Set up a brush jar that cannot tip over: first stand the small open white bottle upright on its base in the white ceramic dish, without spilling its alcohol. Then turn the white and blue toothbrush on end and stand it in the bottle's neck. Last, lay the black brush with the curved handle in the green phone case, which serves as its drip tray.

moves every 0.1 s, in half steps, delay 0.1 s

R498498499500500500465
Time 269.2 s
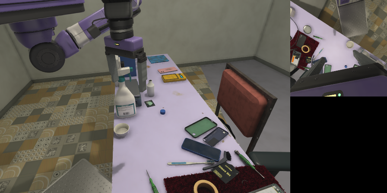C533 R483565367500600500419500559110e477514450

R505500508500494500500
R515506521501486503500
R530512539502474505500
R544516558502464505500
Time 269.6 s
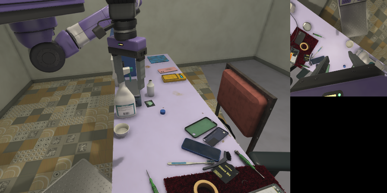C533 R485566370499600500415498553075e476515452

R552522572503454508500
R558526578503448508500
R556528582505446508500
R553528585507446509500
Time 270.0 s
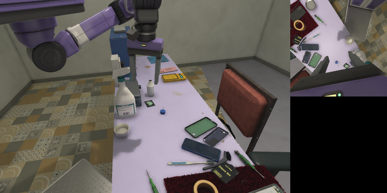C533 R499573389491600501401491514075e470519464

R548532587508446507500
R542534589510444508500
R537536592512444509500
R530538593512444507500
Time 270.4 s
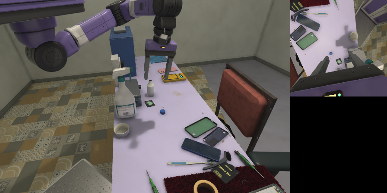C533 R509581408483598502406484471075e465522471

R521540594512444507500
R512542595514444508500
R504546596516444508500
R498548594517444507500
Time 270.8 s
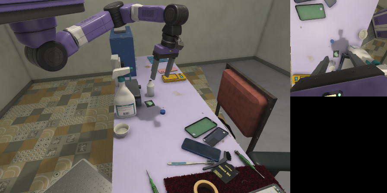C533 R512591430475597503428483433075e459525477

R493548594517446507500
R487548594519448507500
R484546590519450507500
R481546587519452507500
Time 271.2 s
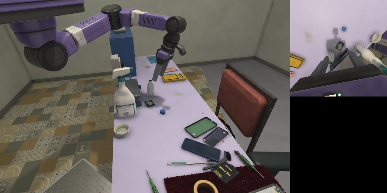C533 R510601448469595504457489410075e455527481

R480540574517458507500
R484532558514468503500
R489520541510478502500
R493510523506488502500
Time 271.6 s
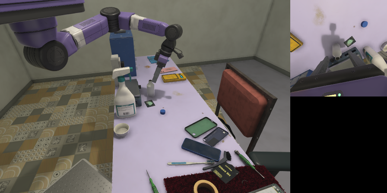C533 R506609463463593504485498401075e451531485

R496502509502494501500
hold
hold
hold
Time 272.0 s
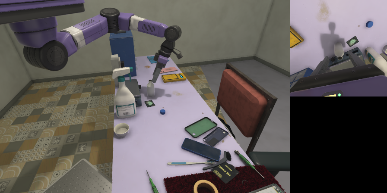C533 R505610465463593503490500401075e450531486

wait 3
R501496498
hold
R499496497
hold
hold
R498498499
R492508499
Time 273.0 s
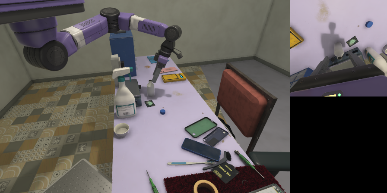C533 R506610465463593504490500401075e450531486

R486520499
R481530499
R481536499
R483538500
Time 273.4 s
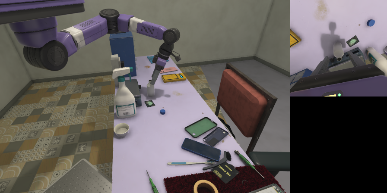C533 R502616465463593504490500401075e448534488

R483538500
R485534501
R487530501
R489518500
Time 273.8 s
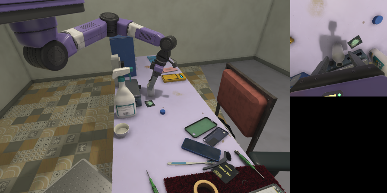C533 R499623465463593504490500401075e447537489

R494510500
hold
hold
hold
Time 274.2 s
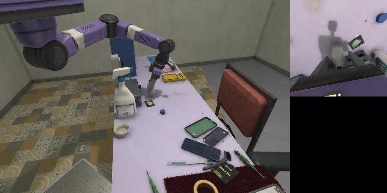C533 R498627465463593504490500401075e446539490

R500498500500500500464
hold
hold
hold
hold
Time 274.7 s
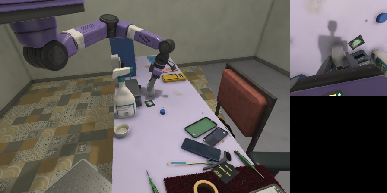C533 R498627465463593504490500401045e446539490

hold
R498496499500500500492
hold
hold
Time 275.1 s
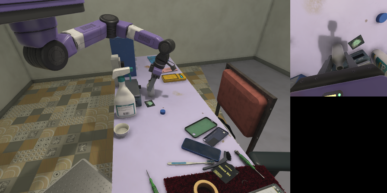C533 R498627465463593503490500401045e446539490

hold
R501482498
R501466498
R500450496
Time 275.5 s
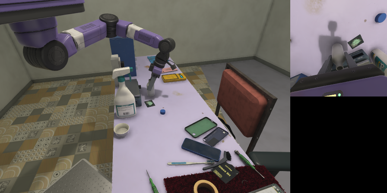C533 R498624465463593504490500401045e446538490

R502442490500502500500
R507444471502508501500
R517454446502514501500
R525474426500520500500
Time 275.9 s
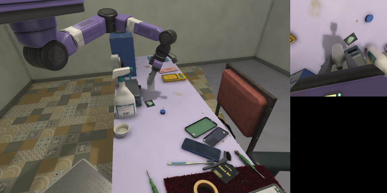C533 R500612459463593506484500401045e449531487

R527490414500524500500
R527496408500524500500
R525496407500524500500
R517498408498524499500
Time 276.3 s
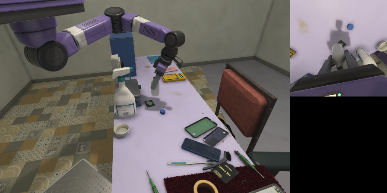C533 R506611442464593512468501405045e458530480

R508498407498524499500
R498498407500524500500
R489498408500524500500
R477498410498524499500
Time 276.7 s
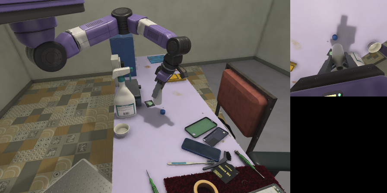C533 R507611421467593519451500413045e469531469

R466498412498524499500
R455498418500526500500
R445498425500526500500
R435498436499524502500
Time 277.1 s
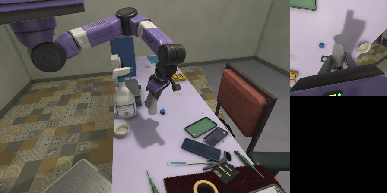C533 R499612403472593525435501424045e476530460

R426500448499524502500
R418502462500524500500e511504483
R415502471500524500500
R415502480499522502500
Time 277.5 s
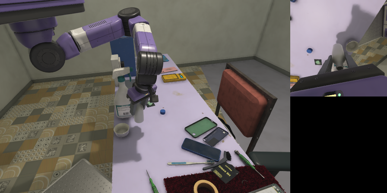C533 R480613392478593530420501439045e481530453

R422500485499520502500
R435500490499516502500
R450500491499512502500
R466500493
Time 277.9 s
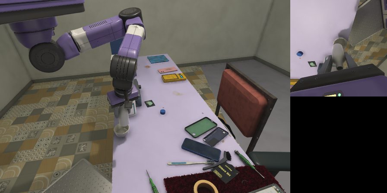C533 R466613389482593533413500450045e482530449

R480498496500504500500
hold
hold
R498498499
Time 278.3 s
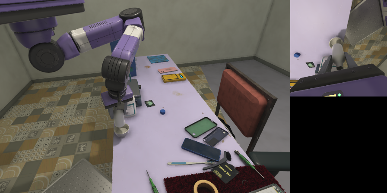C533 R463613389482593533412500452045e483530449

hold
hold
hold
hold
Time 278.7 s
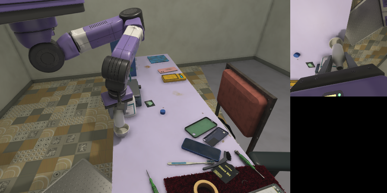C533 R463613388482593533412500452045e483530448

hold
R499498502
hold
hold
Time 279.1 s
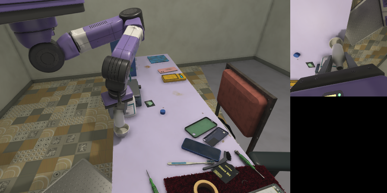C533 R463614389482593533412500452045e483530449

hold
R503514499
R505530498
R503538499
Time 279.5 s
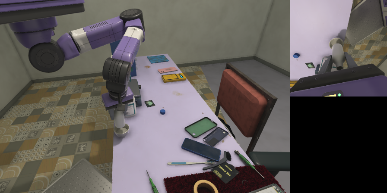C533 R464616389482593533412500452045e483531449

R500540500
R500532500
R499522497
R498514499500500500500
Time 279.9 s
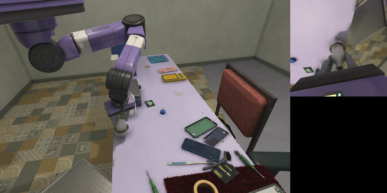C533 R464625389482593533412500452045e485537447

R500508500
hold
hold
hold
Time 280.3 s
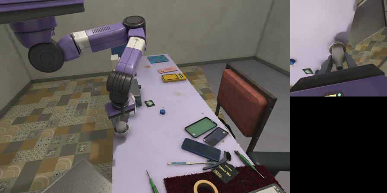C533 R464626389482593533412500452045e485538447

R500498500
hold
hold
hold
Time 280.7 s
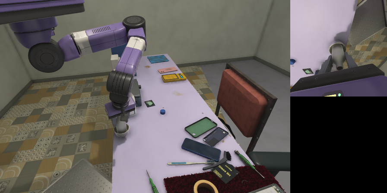C533 R464626389482593533412500452045e485538447

R498498499500500500521
hold
hold
hold
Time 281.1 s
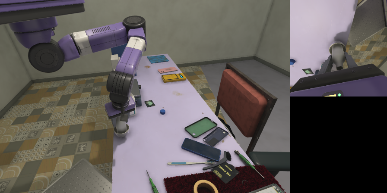C533 R464626388482593533412500452055e485538447

hold
hold
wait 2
R501484498
R502466494
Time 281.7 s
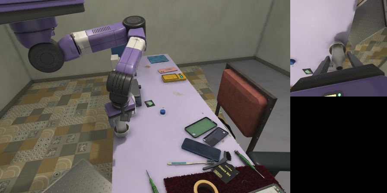C533 R464625388482593533412500452066e485538447

R506444490
R512430485499504502500
R534442474493522508500
R558466462487538512500
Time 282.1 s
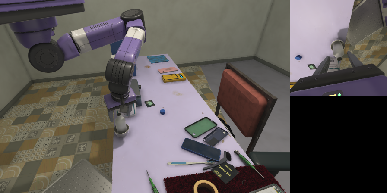C533 R468612385482593532409497458066e484530446

R570492458482548514500
R574508460481552516500
R575514461481554516500
R576516459479554515500
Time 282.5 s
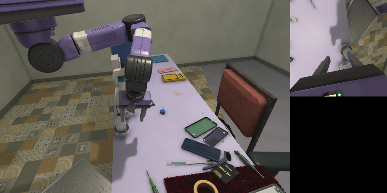C533 R485613376481595525402481496066e487537442

R574516458480554514500
R576516459480554512500
R576514459479554511500
R575514461479554511500
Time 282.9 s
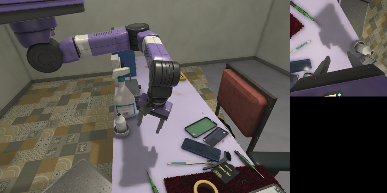C533 R499616368480596519410474534066e489543437

R574516460479554509500
R574516458478554507500
R576514459478556507500
R575514461478556507500
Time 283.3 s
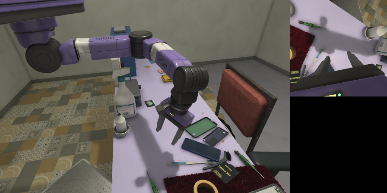C533 R518620358478597511438477575066e492550425

R575514461477554504500
R575514461478554502500
R572514459478552502500
R568512462480548503500
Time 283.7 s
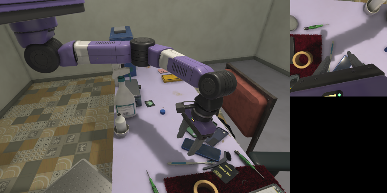C533 R532623351477597505469488594066e494553415

R557510470485540501500
R541506477487530499500
R525502486492520499500
R514500492496510499500
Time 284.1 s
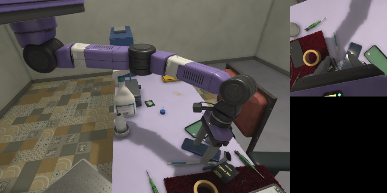C533 R544625345475597500498499600066e493555396

R505500498499504497500
R501498498
hold
R498496499
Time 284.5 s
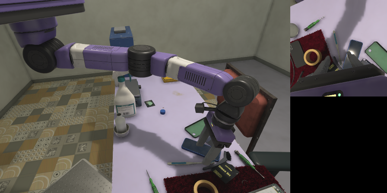C533 R545626344475597500499500600066e493555395

hold
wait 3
R497496501
hold
hold
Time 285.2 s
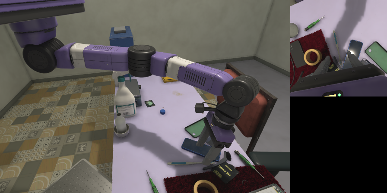C533 R545626344476597500499500600066e493555395

hold
R492512499500500500460
R487528499500500500460
R487536501500500500460
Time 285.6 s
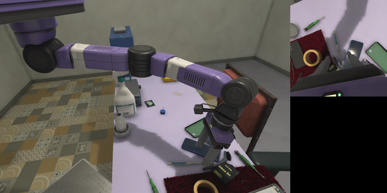C533 R543629344475597500499500600066e493557397

R490534503
R495534502
R497528501
R498520499499500497461
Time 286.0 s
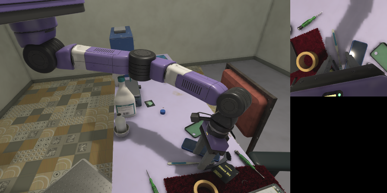C533 R542637344475597500499500600031e493561397

R498514499
R499506502500500500500
hold
R498500499
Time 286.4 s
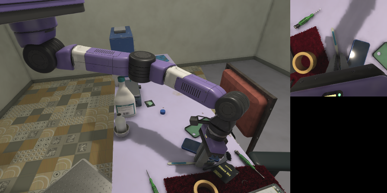C533 R542639344476597500499500600013e493562397

hold
hold
R498500499500500500487
hold
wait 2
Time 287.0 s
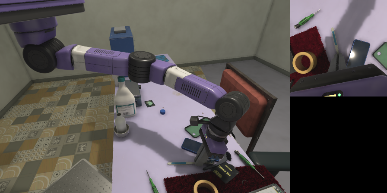C533 R542639344476597500499500600005e493562397

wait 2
R497494501
R497482501e499486502
R499464502e500468500
R500450500e500456500
R498450499e499460502
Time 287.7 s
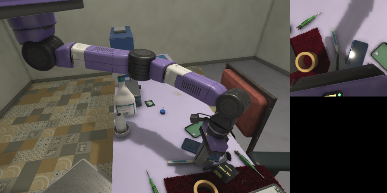C533 R542635344476597500499500600005e493558397

R497454501e499460502
R497460501e500460500
R498470499e499466497
hold
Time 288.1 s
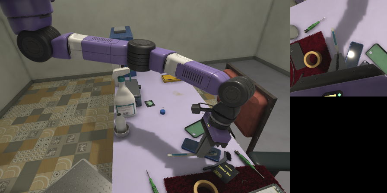C533 R542625344476597500499500600005e493548397

hold
hold
hold
hold
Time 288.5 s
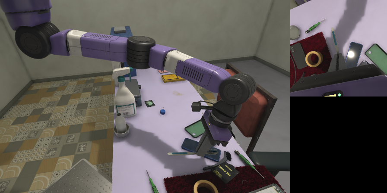C533 R542624344476597500499500600005e493547397

R492490505503490503500
R480484512506480507500
R470476516509468510500
R460470519512460513500
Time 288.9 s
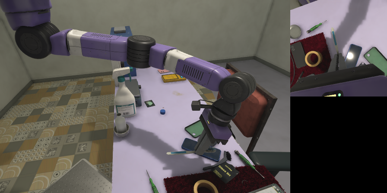C533 R540622346473596500489497599005e493547401

R452466524515452517500
R448464525517448517500
R447462527519446518500
R447462527520446521500
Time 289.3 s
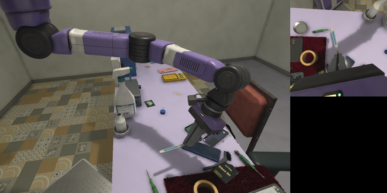C533 R531616350464593499459485590005e493545408

R447462527522446521500
R448462525524448520500e497478542
R449464525526450521500e496472539
R449464527526450521500
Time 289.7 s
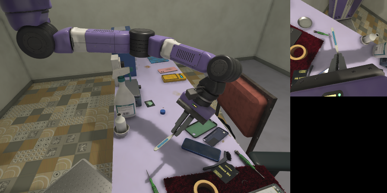C533 R520609356451587497431464563005e493543418

R449466527528450522500e495478541
R449466527531452520500e497468535
R449466525533454521500e493470536
R449468525534454522500e493476534
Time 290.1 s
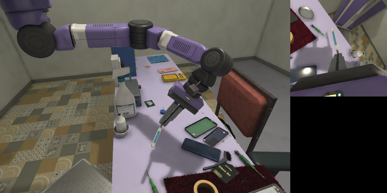C533 R509602362440580495422443524005e492537427

R449470525534456522500
R449470527536456523500
R449468525538458523500
R449472525538460523500
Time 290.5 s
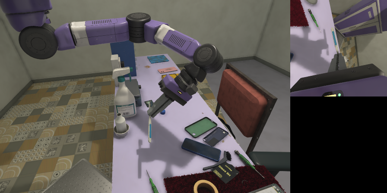C533 R497595368429570493433430475005e489531437

R449472525541462522500
R449472525543464523500
R451474526543464523500
R451476526543466523500
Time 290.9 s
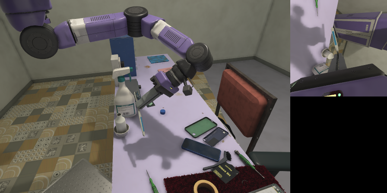C533 R487590373421561491454432442005e487528442

R451476526544468524500
R451476526546470524500
R451476526547472523500e487460516
R451476526549474523500e486468520
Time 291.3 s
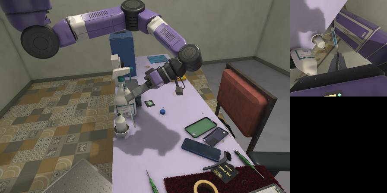C533 R475585379413548489487455411005e484519448

R454478525546474524500e488482519
R456480524543478523500e487480516
R465482519536482518500
R473486513527488513500
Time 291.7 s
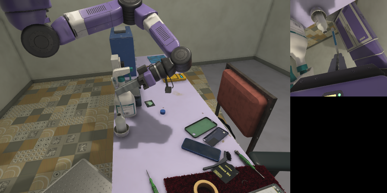C533 R466581384408537487507484402005e481516452

R482492508516492508500
R490494505509496505500
hold
hold
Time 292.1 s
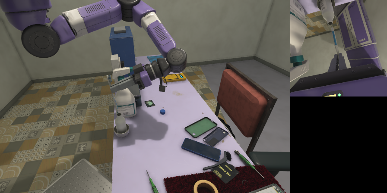C533 R462579386406532486515499401005e480513453

R498498499501500498500
hold
hold
hold
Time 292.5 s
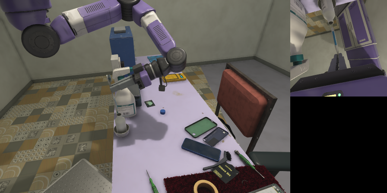C533 R462579386407533486515500401005e480512453

hold
R499508502
R501518503
R502520501501500498500
R500522500
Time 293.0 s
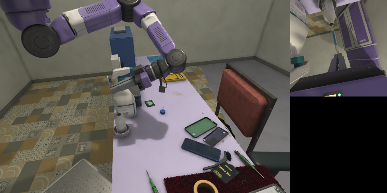C533 R462581387407533486515500401005e480514453

R500526500
R502534501
R502546501
R502548501
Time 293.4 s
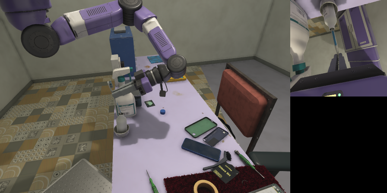C533 R463587387407533486515500401005e482518452

R503550499
R503550499
R500546500e509530488
R500538500e505522491
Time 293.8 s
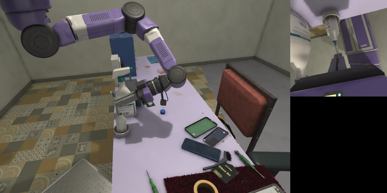C533 R464599387407533486515500401005e483527451

R500528500e505520491
R502520501e501514498
R500514500e501508498
R500510500
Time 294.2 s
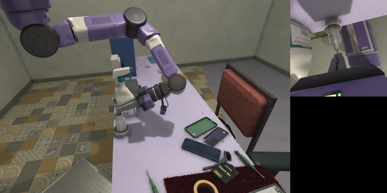C533 R464606387407534486515500401005e484531449

R500504500
hold
hold
R498498499500500500529
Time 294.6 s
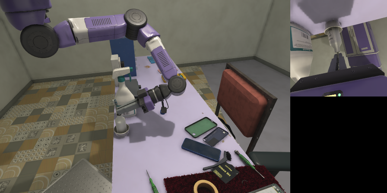C533 R464608387407534486515500401005e485532449

hold
hold
hold
hold
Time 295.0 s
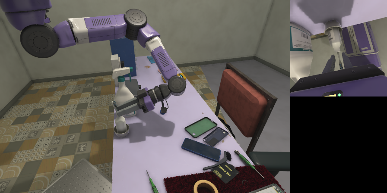C533 R464608387407534486515500401034e485533448

hold
hold
hold
R514492503
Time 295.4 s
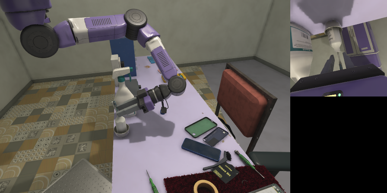C533 R464608387407534486515500401034e485533448

R532486506
R554482506501500498500
R569482499502500494500
R578494477505498482500
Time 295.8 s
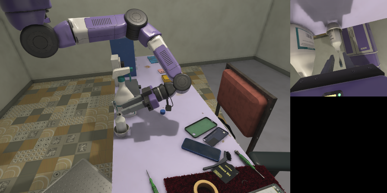C533 R471606388407534486515500401034e486532447

R582512455508498469500
R584522443509498461500e519470441
R584526438510498457500e518468438
R583528436510496457500e512468440
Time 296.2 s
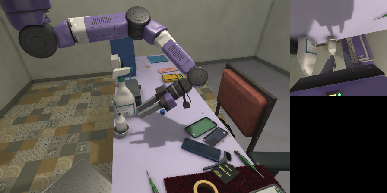C533 R492608378418556487517502402034e490527432

R585526436508496456500
R584526438509498454500
R587524437509496454500
R587524437508496456500
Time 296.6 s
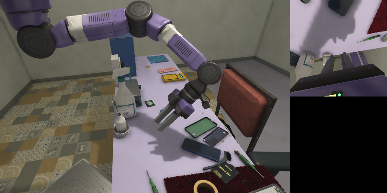C533 R508614367437577490520504402034e492523423

R587524437508496456500
R587522437508494456500e502500449
R588522440507494455500
R585520441507496455500
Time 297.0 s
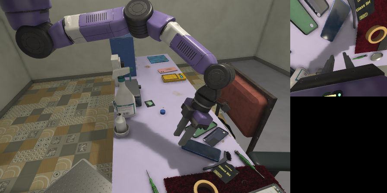C533 R530620352468594495525503403034e493523407

R577516444508496458500e499506448
R563512454507496466500e498516461
R547510467503498475500e498510467
R530506477502500484500
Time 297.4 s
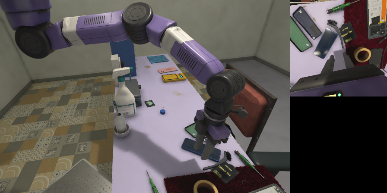C533 R545623341493600499528501404034e493525397

R518502488502500490500
R506498496500498494500
R500496500
hold
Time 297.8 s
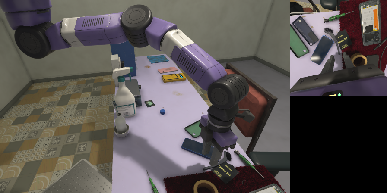C533 R549624339500600500529500404034e493525395

R498498499
hold
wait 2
R496510505500500500481
R493522508
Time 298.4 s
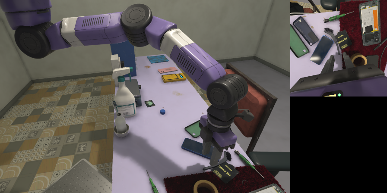C533 R549625338500600500529500404034e493525395

R489532511
R489538511e502526516
R492538510e502532516
R493534506e502528507
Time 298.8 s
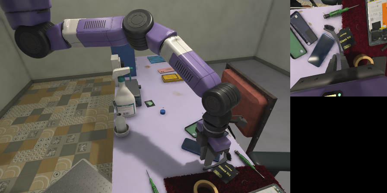C533 R547633341500600500529500404015e493529397

R496524500
R497514501
R499506502500502500500
R499502504500504500500
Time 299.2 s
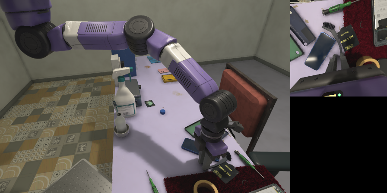C533 R547638341500600500529500404015e494533397

R498502506500506500500
R498502506500508500500
R498502506500508500500
R495502507500506500500
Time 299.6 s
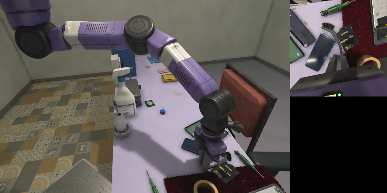C533 R547638342500600499524499403015e494533398

R495502507502506501500
R495502507502506501500
R498502506502506501500
R497502507500508500500
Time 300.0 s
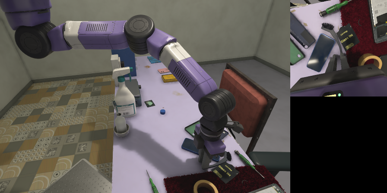C533 R547638342500600500519500402015e494533399

R495502507500508500500
R495502507502506501500
R496502505502506501500
R498502506500508500500
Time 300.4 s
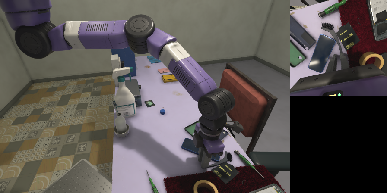C533 R547638343500600500515500401015e494533400

R498502506500508500500
R496500505
R498492499502502501500
R500484494
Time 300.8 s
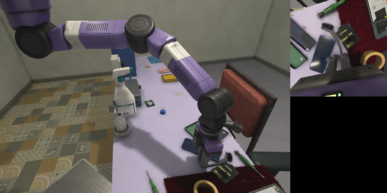C533 R546638344500600500511500401015e494533401

R503484486
R506490485
R502496488
hold
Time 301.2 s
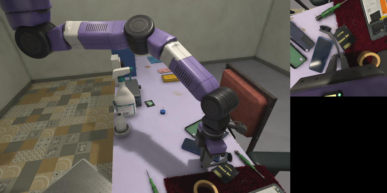C533 R548636341500600500511500401015e494533397

R498496499
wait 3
R500500500500496500500
R500504500500494500500
R500510500500494500500
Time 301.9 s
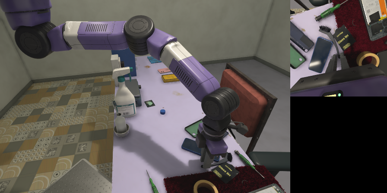C533 R548636341500600500512500401015e493534397

R500512500501494498500
R500510500
R497506501
R499502502
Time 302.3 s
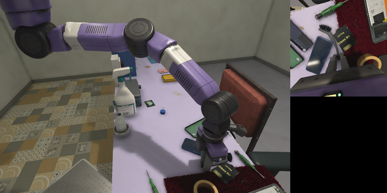C533 R548639341500600500515500401015e493535396

hold
R497498501
hold
hold
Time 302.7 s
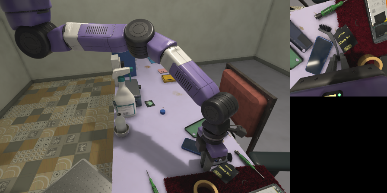C533 R548639341500600500515500401015e493536396

hold
R498496499500500500485
hold
hold
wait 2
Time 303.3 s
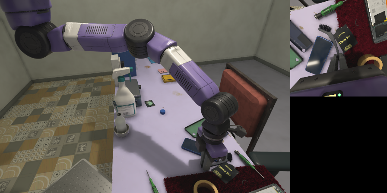C533 R548639341500600500515500401008e493536396

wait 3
R500496500498498499500
R500496500498496499500
R500496500500496500500
R501496498500496500500
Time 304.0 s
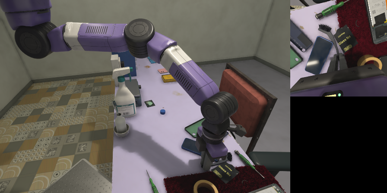C533 R548639341500600500517500402008e493536396

R501494498500496500500
R501490498500496500500
R501478498500496500500
R498464499
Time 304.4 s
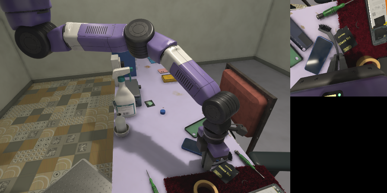C533 R549637340500600500521500402008e493535396

R497450501
R497444501
R498454499
R498470499
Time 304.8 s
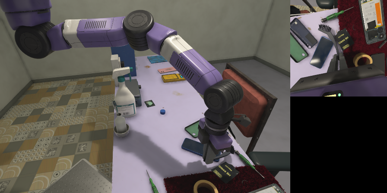C533 R549627340500600500521500402008e493528398

R499484502
hold
hold
hold
R498496516500496500500
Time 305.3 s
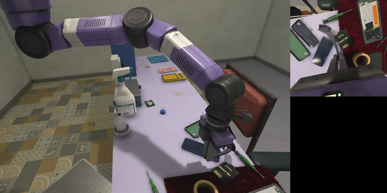C533 R549626340500600500521500402008e493527398

R497494535500492500500
R496492559500488500500
R497492574500484500500
R498492589500480500500
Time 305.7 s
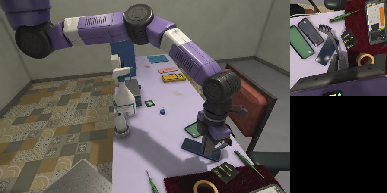C533 R548625347500600500526500404008e494525405

R495496597500478500500
R496498597500478500500
R496502588502480501500
R498502572502484501500
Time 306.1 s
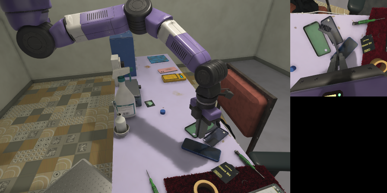C533 R548625368501600500541500409008e492520421

R496502554500488500500
R497500535500492500500
R497500518
R500498506
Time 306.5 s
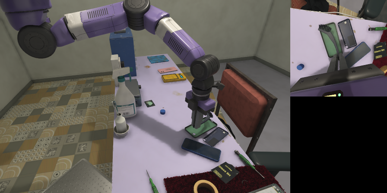C533 R548626380500600500550500413008e490518430

hold
hold
hold
hold
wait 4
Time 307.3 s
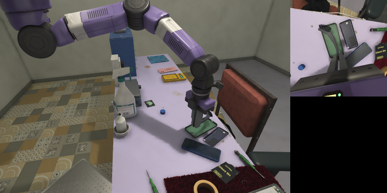C533 R548626381500600500550500413008e490518430

R498512499500498500500
R500528500
R500538500
R499538502
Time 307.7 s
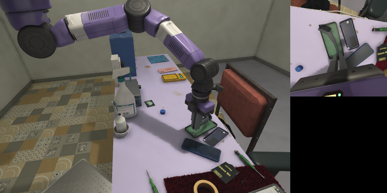C533 R548632381500600500551500414008e491522429

R497534501
R500524500
R500516500e500522504
R499510502e498520510
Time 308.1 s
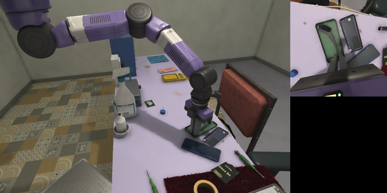C533 R548638381500600501551501414008e491526428

R497504501
hold
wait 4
R499496502
hold
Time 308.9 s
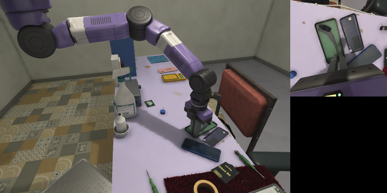C533 R548639381500600500551500414008e491529429

hold
hold
R498496499500500500510
R498496499500500500507
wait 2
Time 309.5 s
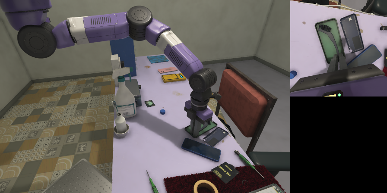C533 R548639381500600500551500414018e491528429

hold
hold
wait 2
R498484499
R498472499
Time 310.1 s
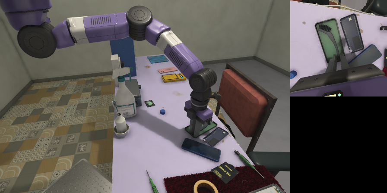C533 R548639381500600501551501414015e491528429

R500470500
R497478501
hold
R498494499
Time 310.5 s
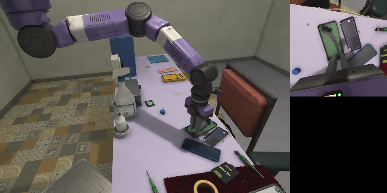C533 R548633381500600500551500414015e491525430

hold
hold
R499480502500500500540
R499460502500500500540
R498436499500500500540
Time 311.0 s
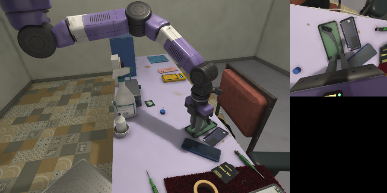C533 R548631381500600500551500414018e490522431

R498420499500500500540
R498418499
R497426501
R498446499
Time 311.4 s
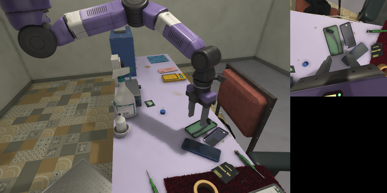C533 R548617381500600500551500414055e489514433

R499466502
R498484499
R498492499
hold
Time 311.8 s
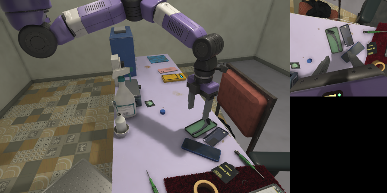C533 R548609381500600500551500414069e487510433

hold
hold
hold
hold
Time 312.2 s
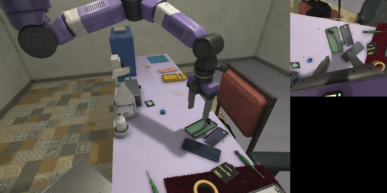C533 R548609381500600500551500414069e487510433

hold
hold
hold
hold
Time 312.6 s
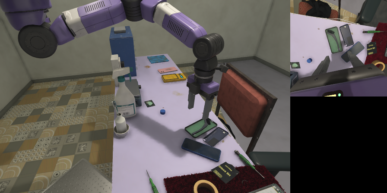C533 R548609381500600500551500414069e487510433

done
